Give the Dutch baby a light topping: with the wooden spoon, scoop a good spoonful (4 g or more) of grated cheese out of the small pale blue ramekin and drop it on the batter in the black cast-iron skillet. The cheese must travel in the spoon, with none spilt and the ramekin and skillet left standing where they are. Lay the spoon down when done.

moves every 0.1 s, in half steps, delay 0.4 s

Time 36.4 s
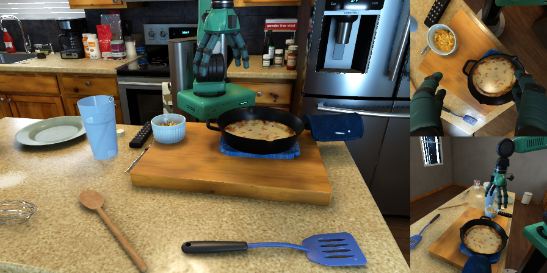C525 R510542450500600500583500555126t518426647i518574647m482574647r482426647e504468525

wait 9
R500500496500504500500t500501500i500499500m500499500r500501500
R497504474500522496500t500512500i500488500m500488500r500512500
R493508445499542490500
R488514420499560486500t500511499i500489499m500489499r500511499
R483518410500570484500t500507499i500490499m500490499r500510499
R475522403500576482500t500506500i500489500m500489500r500511500
R468526398500580482500t500505500i500488500m500488500r500512500
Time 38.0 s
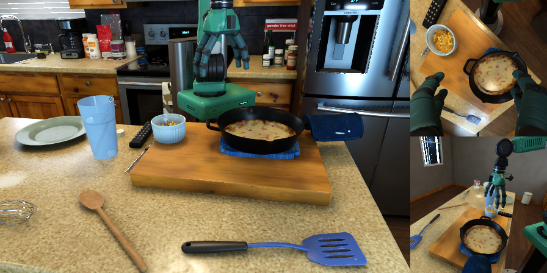C525 R509543445503600500590497543112t518436647i518564647m482564647r482436647e503469520

R462530398502582480500t500506501i500488499m500488499r500512499
R457532399504584478500t500507500i500488494m500488494r500512494
R449536403506582476500t500508500i500488489m500488489r500512489
R443538406506582476500t500508500i500487486m500487486r500513486
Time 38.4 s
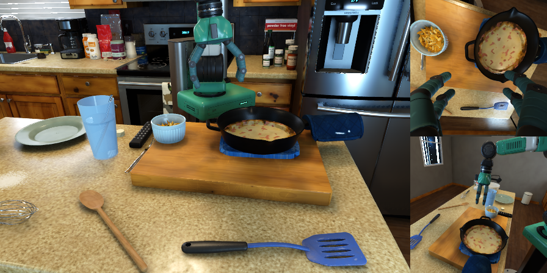C525 R505547426514599496599486492092t518444647i518552647m482552647r482448647e500475503

R438542410506582476500t500509495i500489489m500489489r500511489
R434544415506582475500t500509492i500489494m500489494r500511494
R427546419509580473500t500509489i500490498m500490498r500510498
R423548424511580471500t500512488i500495500m500495500r500505500
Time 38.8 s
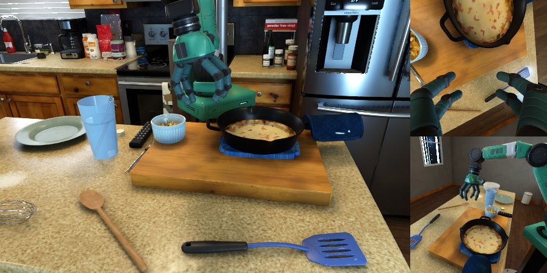C525 R495554406525596488574473438066t518453647i518535637m482535637r482465637e492485487

R420550430511578471500t500511492i500495500m500495500r500505500
R418552436511578469500t500509495
R413552443511576467500t500508499
R410556449511574467500t500504499i500498499m500498499r500502499
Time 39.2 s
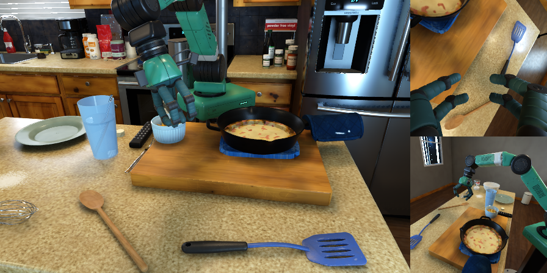C525 R480563389533592478523469408041t518466636i518524631m482524631r482476631e481499475

R412558455511572467500t500506497i500492496m500492496r500508496
R415560462509568467500t500500499i500497499m500497499r500503499
R426566471509558471500t500504498i500493497m500493497r500507497
R442568480506544476500t500500501i500504502m500504502r500496502
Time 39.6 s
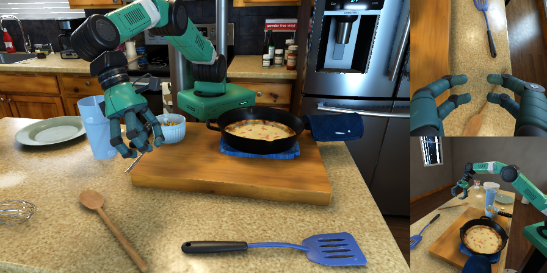C525 R462574376538586466465479408028t518477631i518521631m482521631r482479631e468515467

R461566486504528484500
R477558492501516490500
R488544495500508496500r500497501
R496532498t500500501
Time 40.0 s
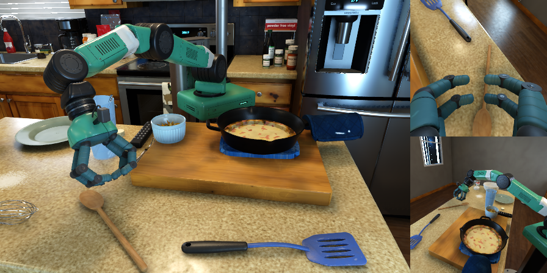C525 R447587370540580455429496430019t518480629i518515628m482515628r482485628e458529464

hold
R502506500
hold
R500500500
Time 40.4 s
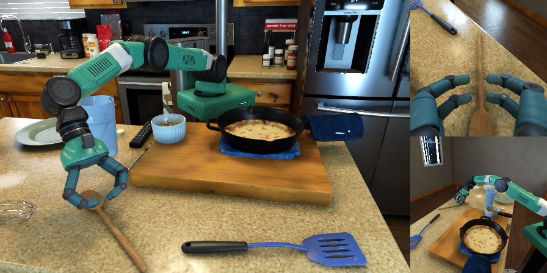C525 R444597369540579453423500436025t518479630i518520630m482520630r482479630e456535463

hold
hold
R498508496
R497518494
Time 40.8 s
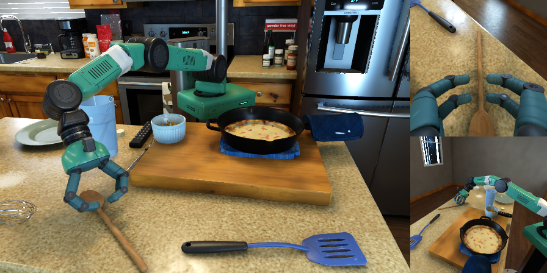C525 R444597369540579453424500436025t518479631i518520630m482520630r482479630e456535463

R497526494
R498526498
R500522500
R500518500
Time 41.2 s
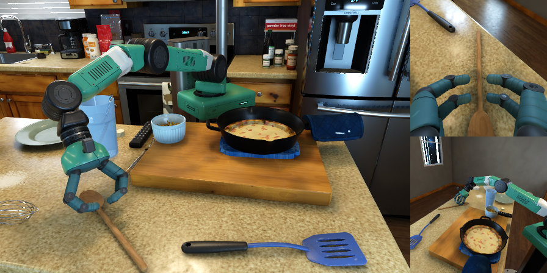C525 R444599368540579453424500436025t518479631i518520630m482520630r482479630e456538463

R500514500
R500512500
hold
hold
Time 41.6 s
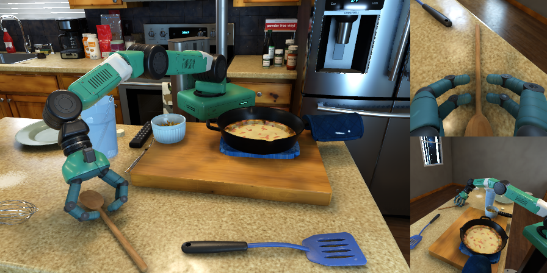C525 R443604368540579453424500435025t518479631i518520630m482520630r482479630e455540462

Rt500506500i500495500m500496501r500504501
hold
Rm500496501r500504501
Rt500503499i500495500m500495500r500504500
Ri500495500m500495500r500504500
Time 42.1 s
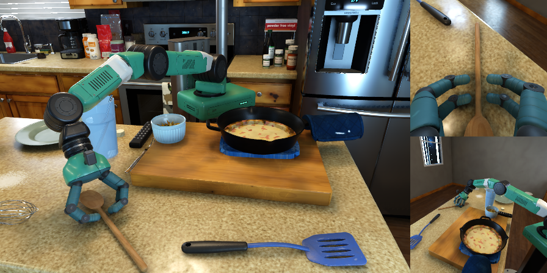C525 R444604368539579453424500436025t518479631i518520630m482520630r482479630e455540462

Rt500503500r500504501
R500508500i500495500m500496501r500504501
Rt500503500i500495500m500496501r500504501
Rt500504500i500495500m500496501r500504501
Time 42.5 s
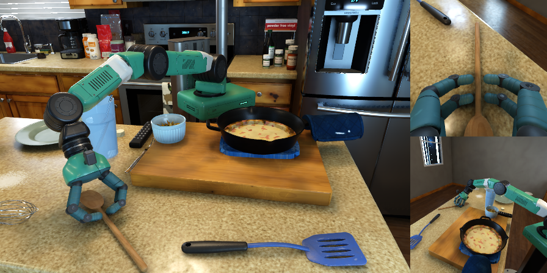C525 R443604368539579453424499436014t518485631i518515630m482516630r482483630e455540462

Rt500504500i500495500m500501501r500499501
Rt500504500i500496500m500501500
Rt500504500
Rt500504500
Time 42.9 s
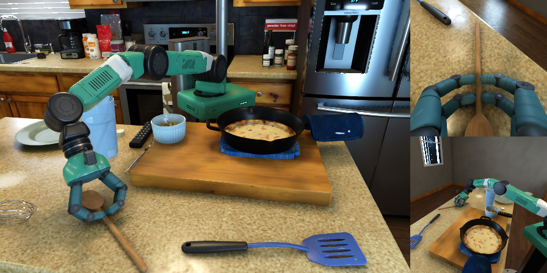C525 R443604368539579453424500436005t518488631i518510630m482512630r482487630e455540462

Rt500501498i500497498m500497499r500502499
Rt500500498r500503499
hold
Ri500497498
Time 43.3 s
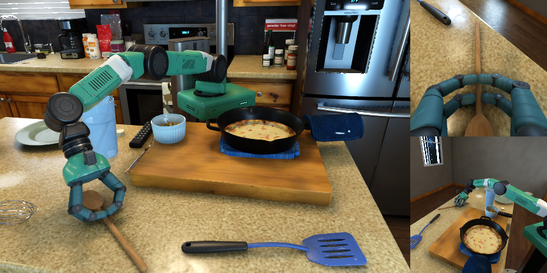C525 R443604368539579453424500436000t518493631i518506631m482512630r482488630e455541462

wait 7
R500506500
R500496500
R500484500
R502462502
R502444504
R505432509500498500500
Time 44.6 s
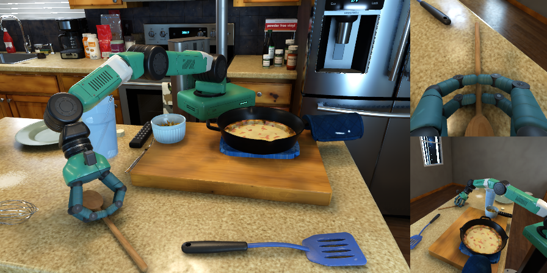C525 R443604368539579453424500436000t518492630i518505630m482511630r482488630e455540462

R513432513500496500500
R530440525502490500500
R547454537502482500500
R563474550502474502500
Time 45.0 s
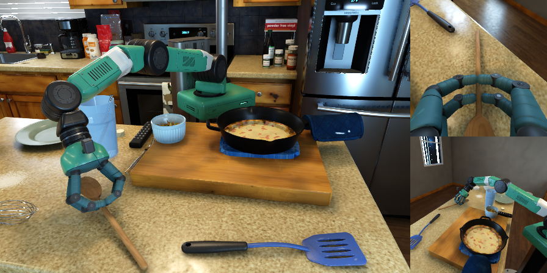C525 R444595369540579453424500435000t518492630i518505630m482511630r482488630e456535463

R576490562502470502500
R586498571504466502500
R587502573504464502500
R583504574502464502500
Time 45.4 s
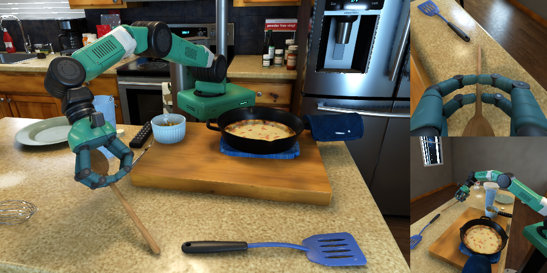C525 R453585376544579458432500427000t518492630i518505630m482511630r482488630e460521467

R581504574502464502500
R573508571504466504500
R566516565504470504500
R550528549502478502500
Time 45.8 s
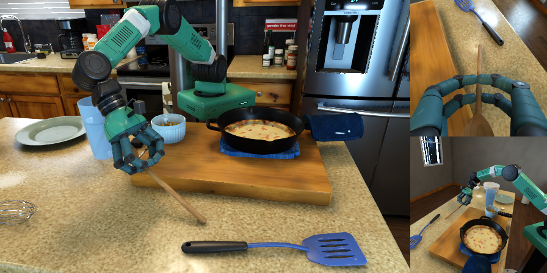C525 R471585390551581471451500413000t518492630i518505630m482511630r482488630e468507473

R533536533500484500500
R516536518500490498500i500497499r500501500
R507532507t500504501i500499501m500497502r500503502
R502522502
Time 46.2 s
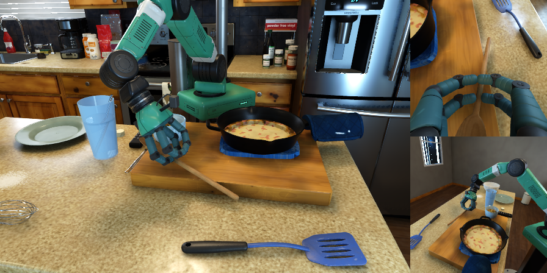C525 R484588404554582483470499405000t518492630i518505630m482510629r482489629e475500476

R502522504t500504500i500499500m500498503r500504501
Rm500498503r500504500
hold
hold
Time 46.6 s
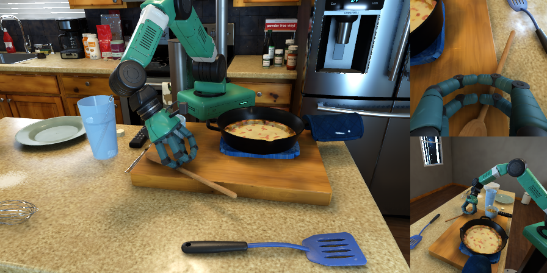C525 R487593406555582484474498403000t518493632i518506632m482507628r482492631e475500475

R502504502506504499500t500488499i500511498m500513503r500489499
R502488500510506503500t500485498i500514498m500519503r500485499
R501478494511512511500t500487499i500513499m500520502
R499474486512518521500t500494500m500513501
R500484482515524530500m500501500r500497500
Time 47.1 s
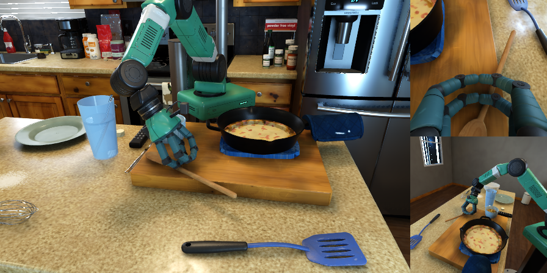C525 R487593406554583484474498403000t518494632i518507632m482507628r482493631e476500475

R500494478517528534500m500496500
R500500476519530536500
R500502476519530536500m500497500
R500506478519528536500
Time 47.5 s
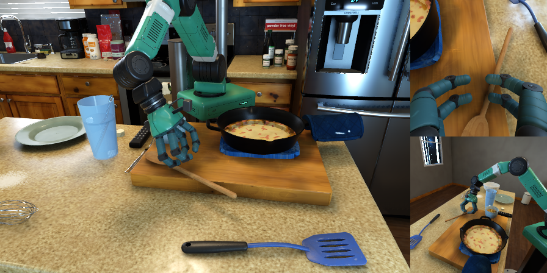C525 R486589405543589486465502406024t518479631i518520630m482526631r482479630e481497476

R500508480517526534500
R501506486511520527500
R501506494508516519500
R500504498
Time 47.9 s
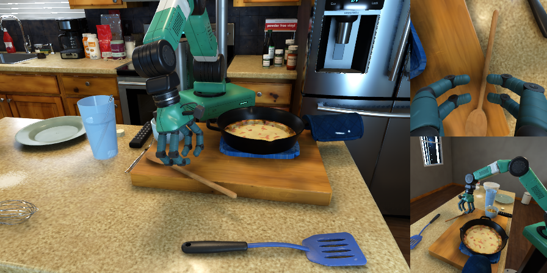C525 R486589400518598493446503416025t518479631i518521630m482522631r482479631e489499472

hold
hold
hold
hold
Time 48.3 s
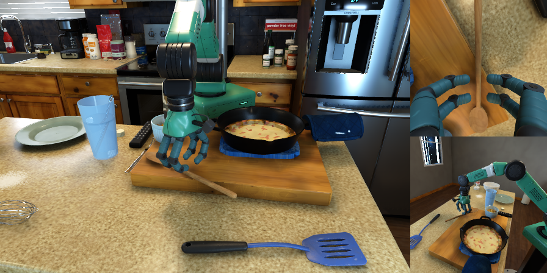C525 R485591398500600500435500424025t518479631i518521630m482521631r482479631e493503469

R500510500
R498520500
R498526500
R500524500
R500520500
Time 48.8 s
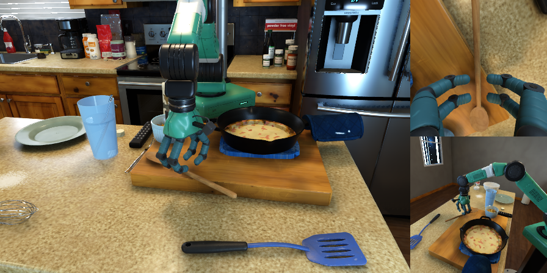C525 R485591398500600500435500424025t518479631i518521630m482521631r482479631e493503469

R500518500
R500516500
R500512500
R500508500
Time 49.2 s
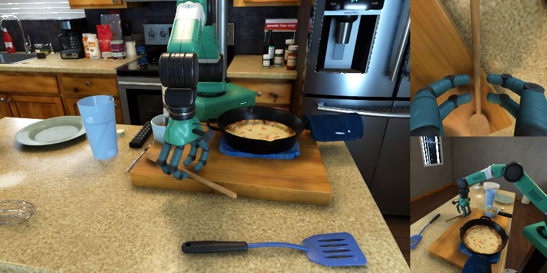C525 R485596398500600500435500424025t518479631i518521630m482521631r482479631e493504467

hold
hold
Rt500504500i500495500m500495500r500504500
hold
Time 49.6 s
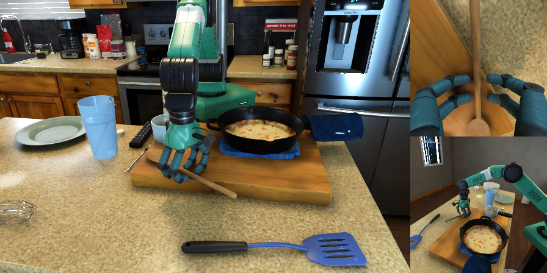C525 R485598398500600499435500424025t518479630i518521630m482521630r482479630e493505467

Ri500495500
R500506500t500503501i500495500m500496501r500504501
Ri500498500m500496501r500504501
Rt500498501i500500499m500496501r500504501
Ri500500499m500495500r500504500
Rm500495500r500504500
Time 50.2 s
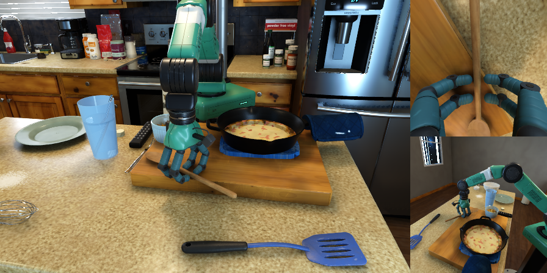C525 R485598398500600500435500424017t518483630i518516631m482517630r482482630e493505467

Rr500504500
Rt500504499i500495498m500495498r500505498
Rt500512494i500483490m500484490r500516490
Rt500519488i500474481m500475480r500525481
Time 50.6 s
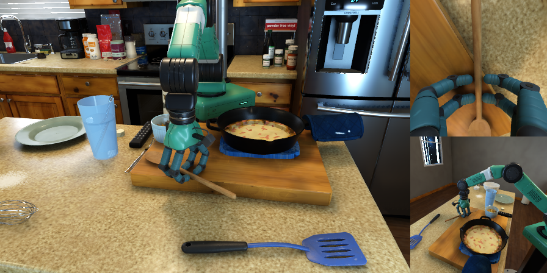C525 R485598398500600499435500424017t518483630i518516630m482512630r482487630e493505467

Rt500517489i500476482m500474479r500527479
Rt500515490i500478485m500475481r500526481
Rt500514491
Rr500525483
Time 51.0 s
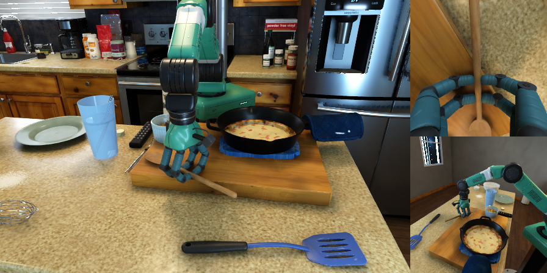C525 R485598398500600500435500424005t518488628i518509627m482509628r482489628e493505467

hold
hold
hold
hold
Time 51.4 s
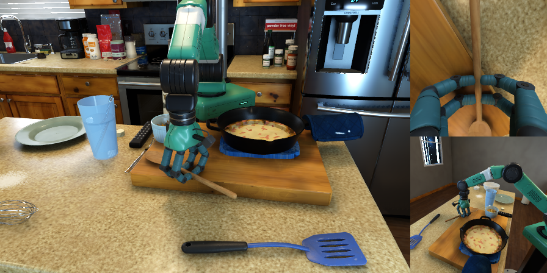C525 R485599398500600500435500424005t518489628i518510627m482509628r482489628e493505467

R500492500
R500474500
R500450500
R500432500
R500418502498502496500
R500408504493504491500
R499404510485510485500
R498408518476514476500
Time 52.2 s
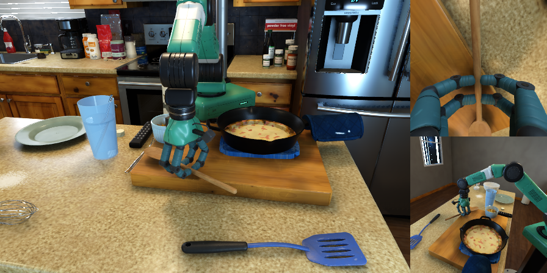C525 R485592398500600500435500424005t518489628i518510627m482509628r482489628e493502469

R496414526467518467500
R491418535460520460500
R487424547456522458500
R482428557454522459500
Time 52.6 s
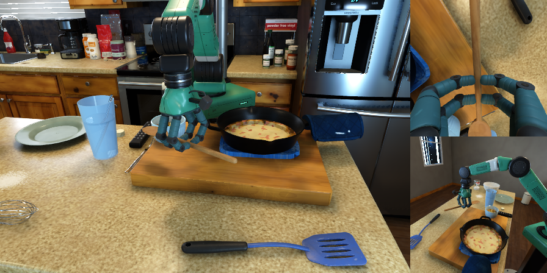C525 R485574399508599492431500427005t518489628i518510627m482509628r482489628e491492479

R482434565452522461500
R479440570449522463500
R481452574451522467500
R480464578453520471500
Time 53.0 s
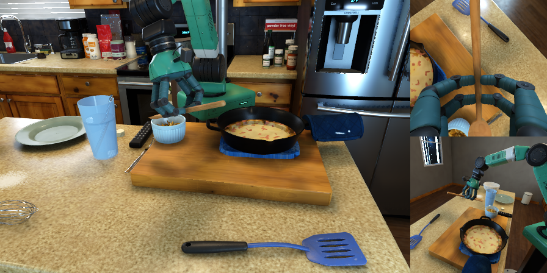C525 R484557406530587462422500438005t518489628i518510627m482509628r482489628e487477501

R483478575454518473500
R484494561460512478500
R488506541471508485500
R492512525481504492500
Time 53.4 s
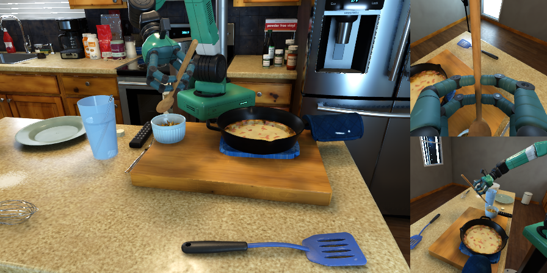C525 R480545420539559430413500451005t518489628i518510627m482509628r482489628e488469523

R497508514488502497500
R499504506
hold
hold
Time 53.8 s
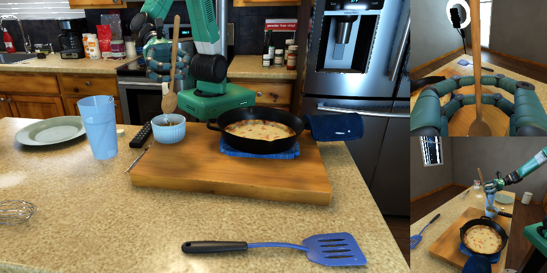C525 R478543431539534414409501459005t518489628i518510627m482509628r482489628e487468526

hold
R502522496500500498500
R505544492498502498500
R503552492
R500544496
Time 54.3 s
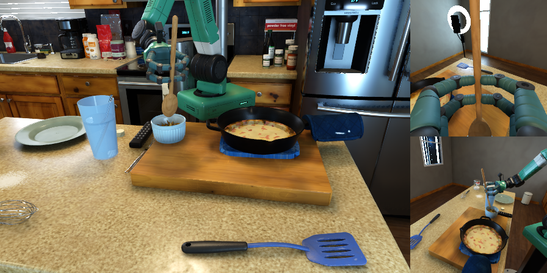C525 R477544432539531413409500459005t518489628i518510627m482509628r482489628e486469526

R500536502
R500532502
R500530504
R497528506
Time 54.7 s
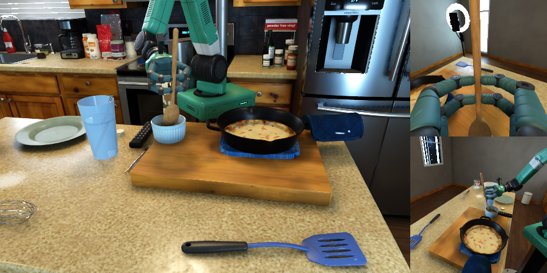C525 R478552431538530413408500460005t518489628i518510627m482509628r482489628e481471519

R497522506502500500500t500514490i500478484m500475483
R498518502506500501500
R505516494516500506500
R508518485523500510500
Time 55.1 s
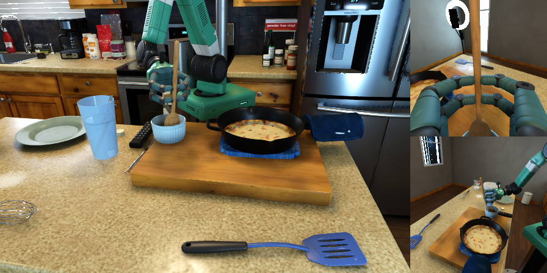C525 R478559432538530413408500460005t518489628i518510627m482509628r482489628e477474515

R510520481529500513500
R508524483531500515500
R505524486531500515500
R505524490529500515500
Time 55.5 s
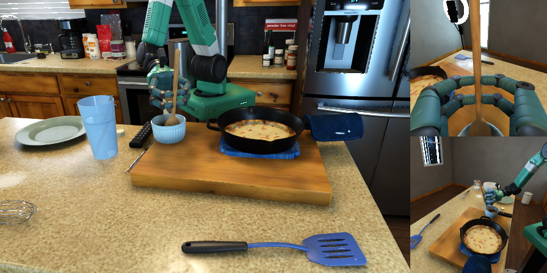C525 R478562431537539416408501460004t518489628i518510627m482509628r482489628e479473515

R503524494527502513500
R502524496525502510500
R500524498521500508500
R500524500519500508500
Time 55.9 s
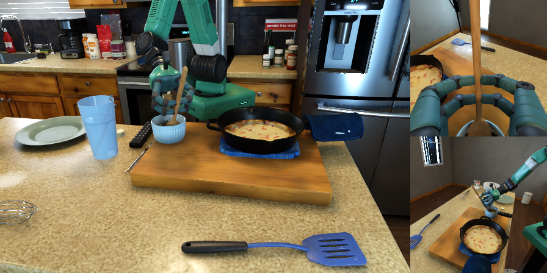C525 R479567428532560427408500460004t518489628i518510627m482509628r482489628e484472515

R500520502515500508500
R500518504513500507500
R499518506514498505500
R498516504514500505500
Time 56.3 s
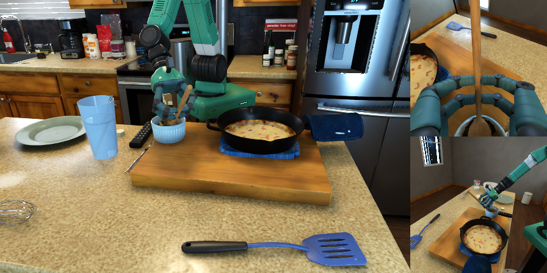C525 R479572428527573437408500460004t518489628i518510627m482509628r482489628e486472514

R498516504512500505500
R500516504512500505500
R500514502512498503500i500477483
R502512500512498503500
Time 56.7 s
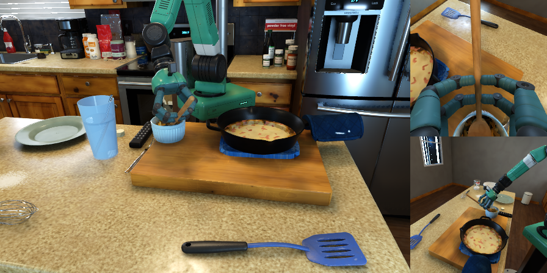C525 R479574428524580444408500460004t518489628i518510627m482509628r482489628e487472513

R502512500512500503500
R502510500512500505500
R504510498510498505500
R504510496510498503500
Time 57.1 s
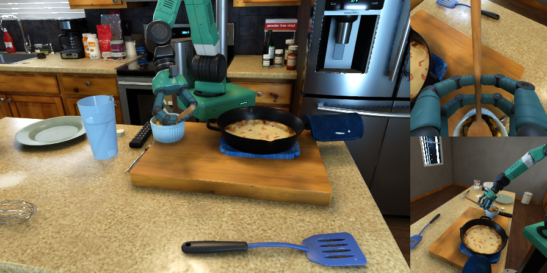C525 R479576429521584450408499460004t518489628i518510627m482509628r482489628e488472512

R504508496510500503500
R503508494510500503500
R505506494510500503500
R505504494510500503500
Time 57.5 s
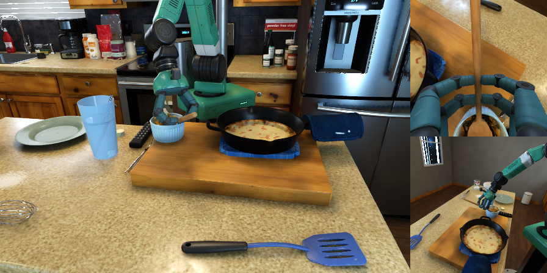C525 R479577428517589458408499460004t518489628i518510627m482509628r482489628e489473509

R507504491510500503500
R507502489510500503500
R508502485510498505500
R508500485512500505500
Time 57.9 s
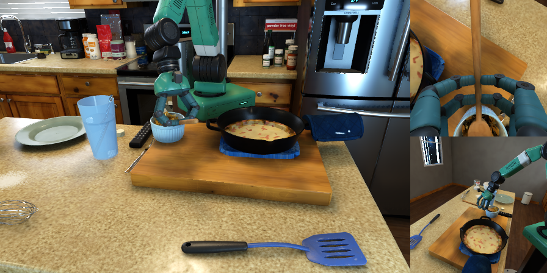C525 R479578427515592463408499460004t518489628i518510627m482509628r482489628e489474507

R508500485514500505500
R508498485514500505500
R507498487513500507500
R505496490515500508500
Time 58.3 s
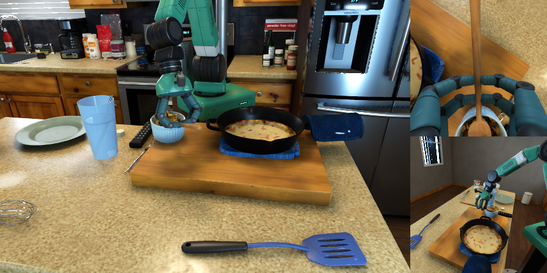C525 R481578425512595470408499460004t518489628i518510627m482509628r482489628e490475504

R503496494519500510500
R500500496521500510500
R500498498523500512500
R500494500521500510500
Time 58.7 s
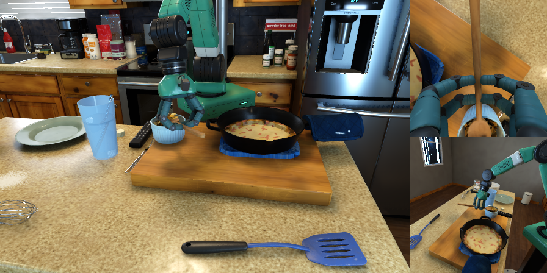C525 R482578422508598481408499460004t518489628i518510627m482509628r482489628e491478498

R500494500513500507500
hold
hold
hold
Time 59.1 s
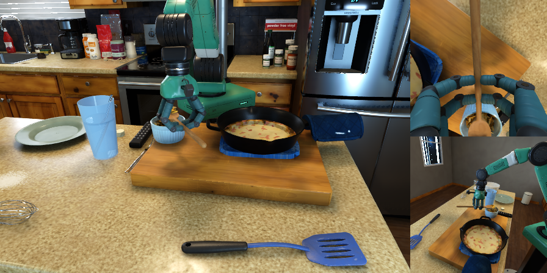C525 R482578422501600495408499460004t518489628i518510627m482509628r482489628e493481493

hold
hold
R516496502500496500500
R534492501502492500500
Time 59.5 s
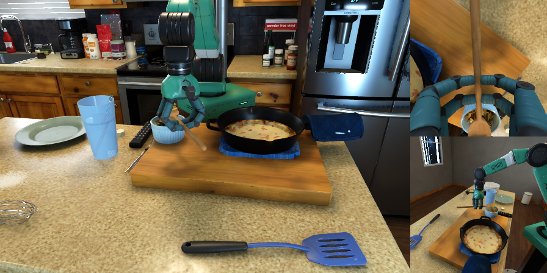C525 R482577422499600499408498460004t518489628i518510627m482509628r482489628e493482491

R552492501502488500500
R562494500502486500500
R574496501502484500500
R584496502500482500500
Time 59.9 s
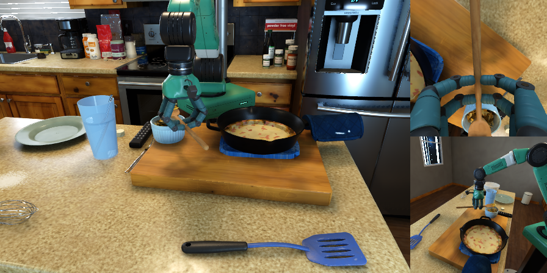C525 R485576422499600499409499458004t518489628i518510627m482509628r482489628e495482491

R590498503500478500500
R592498503500478498500
R594498503500478498500
R594500505500478498500
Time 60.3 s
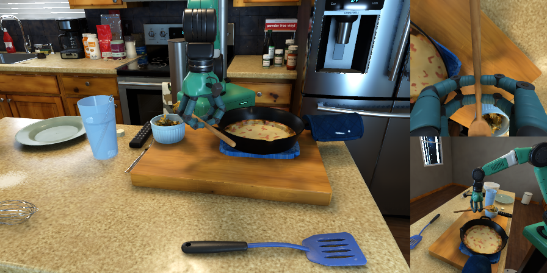C525 R497575422499600500414499449004t518489628i518510627m482509628r482489628e499482491

R592500507500478500500
R590500509500478500500
R590498509500478498500
R590498509500478498500
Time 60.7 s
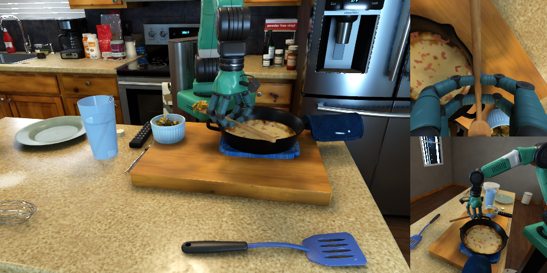C525 R516575423499600500423499437004t518489628i518510627m482509628r482489628e507481492

R588498508498478498500
R585498510498478498500
R583498512498480498500
R581498510498480496500
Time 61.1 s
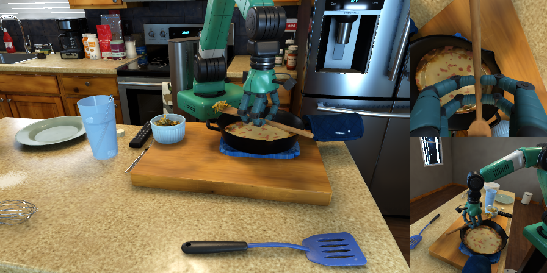C525 R537575424499600499435499424004t518489628i518510627m482509628r482489628e518483492

R575494509497482492500
R566488506493484487500
R554482505490488479500
R540478504487492473500
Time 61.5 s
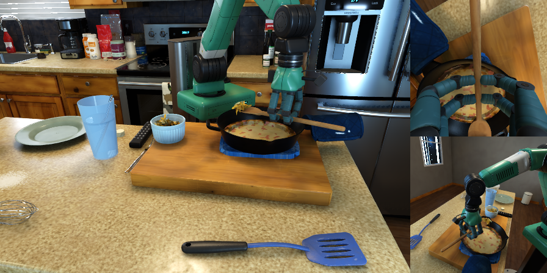C525 R555575426501600498447499415004t518489628i518510627m482509628r482489628e526485492

R524472502483496464500
R514466503482498460500
R501460506480500456500
R491458507480500454500
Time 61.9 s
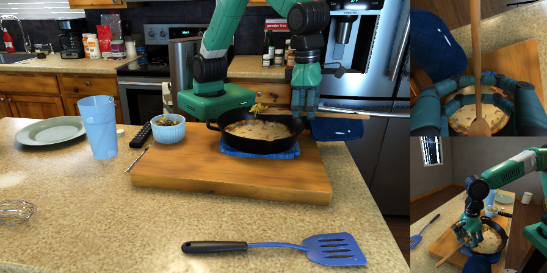C525 R567572427514599492455499411004t518489628i518510627m482509628r482489628e526483495

R481456510480500454500m500475481
R475458512478500454500
R468460515479500452500
R462462516479500452500
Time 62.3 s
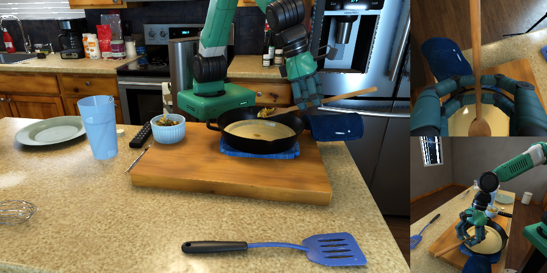C525 R569564428542588479456500410004t518489628i518510627m482509628r482489628e518476505

R460466516479500452500
R460470516478500454500
R462478514480500460500
R467484513481500466500
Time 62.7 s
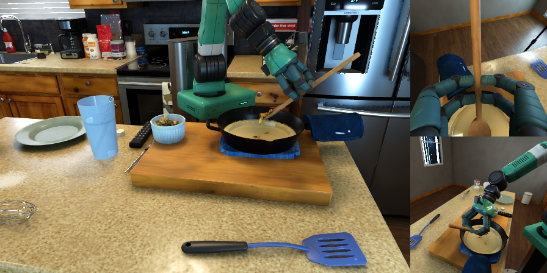C525 R563555431568566467456501410004t518489628i518510627m482509628r482489628e508471513

R475490512486500475500
R481494508492500483500
R489498505497500492500
R498500502498500496500
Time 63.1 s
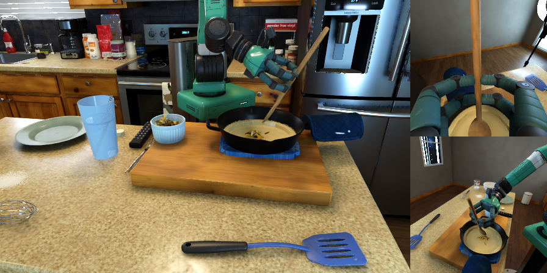C525 R556549434583538459455501410004t518489628i518510627m482509628r482489628e503471512

hold
hold
R500500500
R502494496504498504500
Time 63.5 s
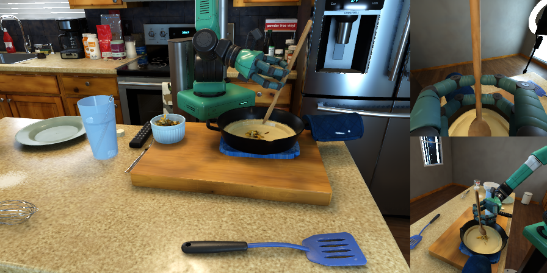C525 R553548435585530457455501411004t518489628i518510627m482509628r482489628e501472510

R507484489508498517500
R506476476513498527500
R491482465516496538500
R468500453518494542500
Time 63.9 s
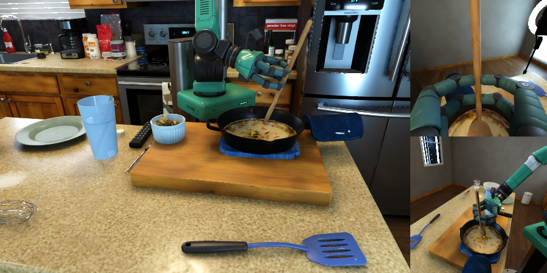C525 R554548435585531458456501410004t518489628i518510627m482509628r482489628e501472511

R443520444520492546500
R425536443519492548500
R413546443519492550500
R407554445519490552500
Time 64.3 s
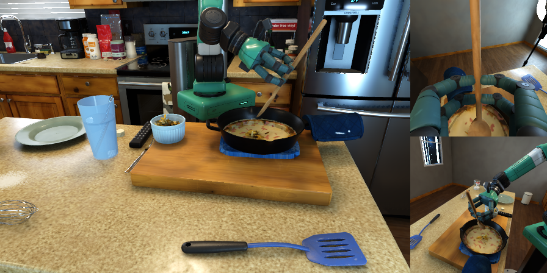C525 R553546430578551464458501409004t518489628i518510627m482509628r482489628e502470514

R403560448517490552500
R398562452517490552500
R394564456517490552500
R393568460515492550500
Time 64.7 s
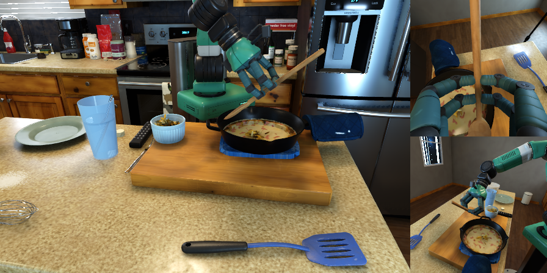C525 R534555418555581479464500407004t518489628i518510627m482509628r482489628e501476501

R395572466513492548500
R406574473510492541500
R429578481507494531500
R457580490506496519500
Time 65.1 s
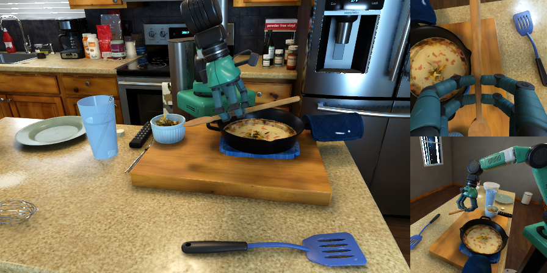C525 R512569408524597493470500405004t518489628i518510627m482509628r482489628e499486485

R478580498503496510500
R490570499
R498554502500500502500
R500538502
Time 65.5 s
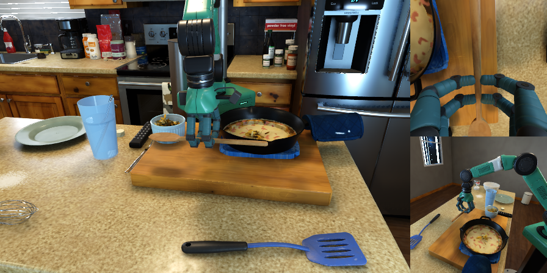C525 R496582404504600499474500403004t518489628i518510627m482509628r482489628e498493477

R502522500
R500510500
R500504500
hold
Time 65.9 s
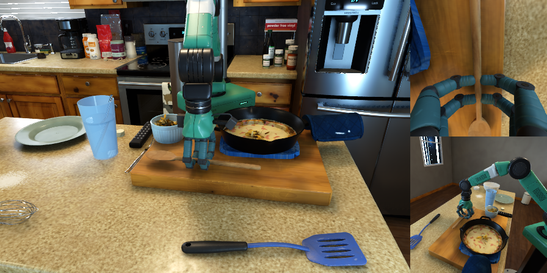C525 R494596404501600500475500403004t518489628i518510627m482509628r482489628e498499472

hold
Rt500512493i500480486m500478484r500522486
Rt500505497i500491495m500489494r500510495
Rt500499500i500500501m500499500r500501500
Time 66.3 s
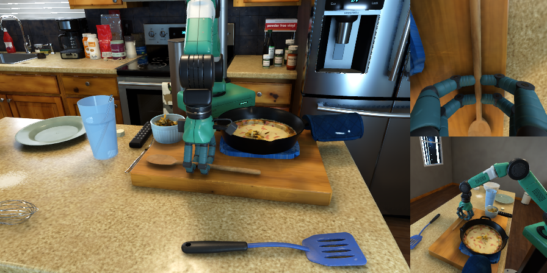C525 R494598404501600500475500403004t518489628i518510627m482509628r482489628e498499471

Rt500497500i500502500m500502500r500498500
Rt500496500i500504500m500504500r500497500
Rt500487501i500515501m500516500r500486500
Rt500484503i500518502m500520500r500483500
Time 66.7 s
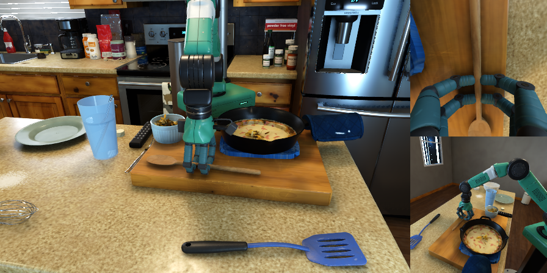C525 R494598404501600500475500403006t518487628i518510628m482510629r482488629e498499471

Rt500489503i500513502m500514501r500487501
Rt500496502m500506501r500495501
Rm500500501
hold
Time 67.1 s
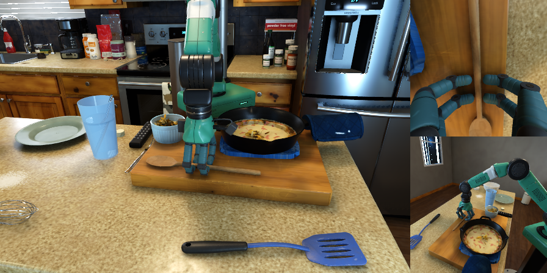C525 R494598404501600500475500403030t518476630i518522629m482522630r482477630e498499471

Rt500501499
hold
hold
hold
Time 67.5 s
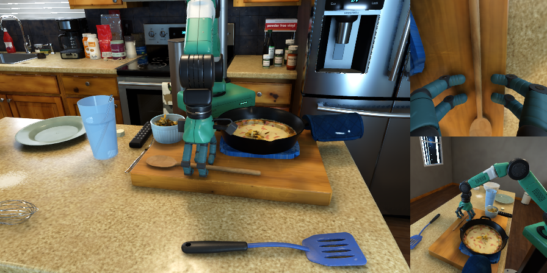C525 R494597404501600500475500403040t518471632i518527630m482528631r482472630e498499471

hold
hold
R500490500
R500478500
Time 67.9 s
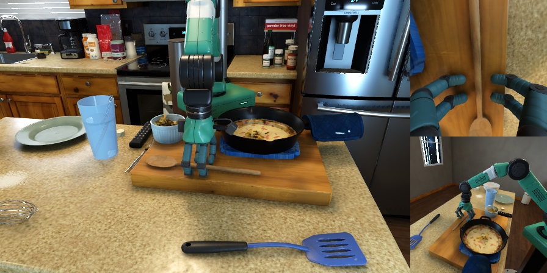C525 R494598404501600500475500403039t518472631i518527630m482528631r482472631e498499471

R500462500
R500448500
R500432500
R500420500
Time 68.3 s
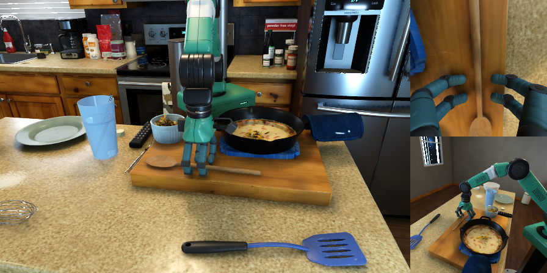C525 R494596404501600500475500403039t518472631i518527630m482528631r482472631e498499472

R500412500
R500418500
R500436500
R500456500
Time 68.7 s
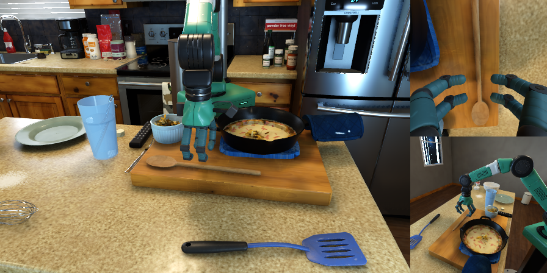C525 R494585404501600500475500403039t518472631i518527630m482528631r482472631e498496474

R500476500
hold
hold
hold
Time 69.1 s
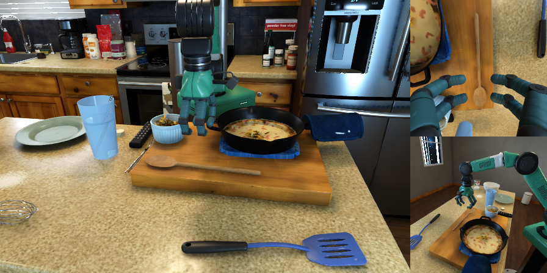C525 R494569404501600500475500403039t518472631i518527630m482528631r482472631e498492479

hold
hold
hold
hold
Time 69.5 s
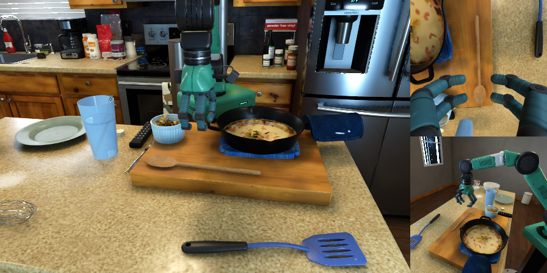C525 R494568404501600500475500403039t518472631i518527630m482528631r482472631e498491479

hold
hold
hold
hold
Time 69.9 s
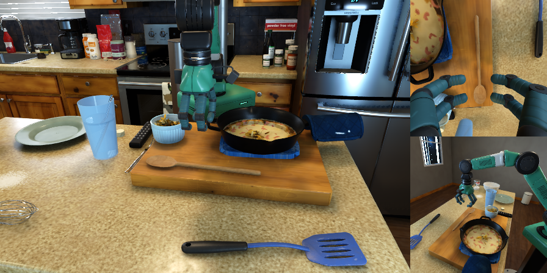C525 R494568404501600500475500403039t518472631i518527630m482528631r482472631e498491479

hold
hold
hold
hold
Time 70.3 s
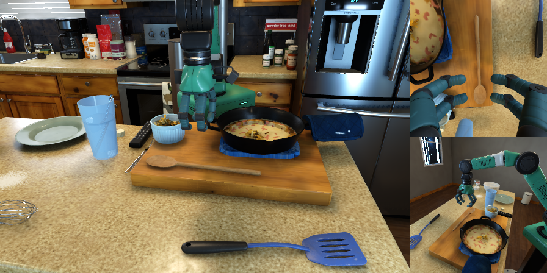C525 R494568404501600500475500403039t518472631i518527630m482528631r482472631e498491479

hold
hold
hold
hold
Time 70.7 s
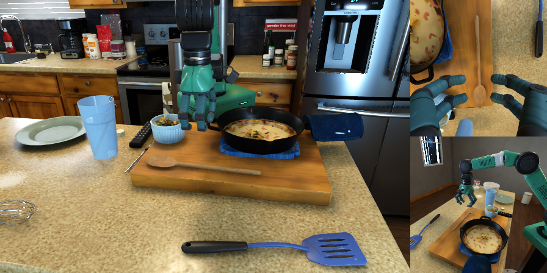C525 R494568404501600500475500403039t518472631i518527630m482528631r482472631e498491479

done
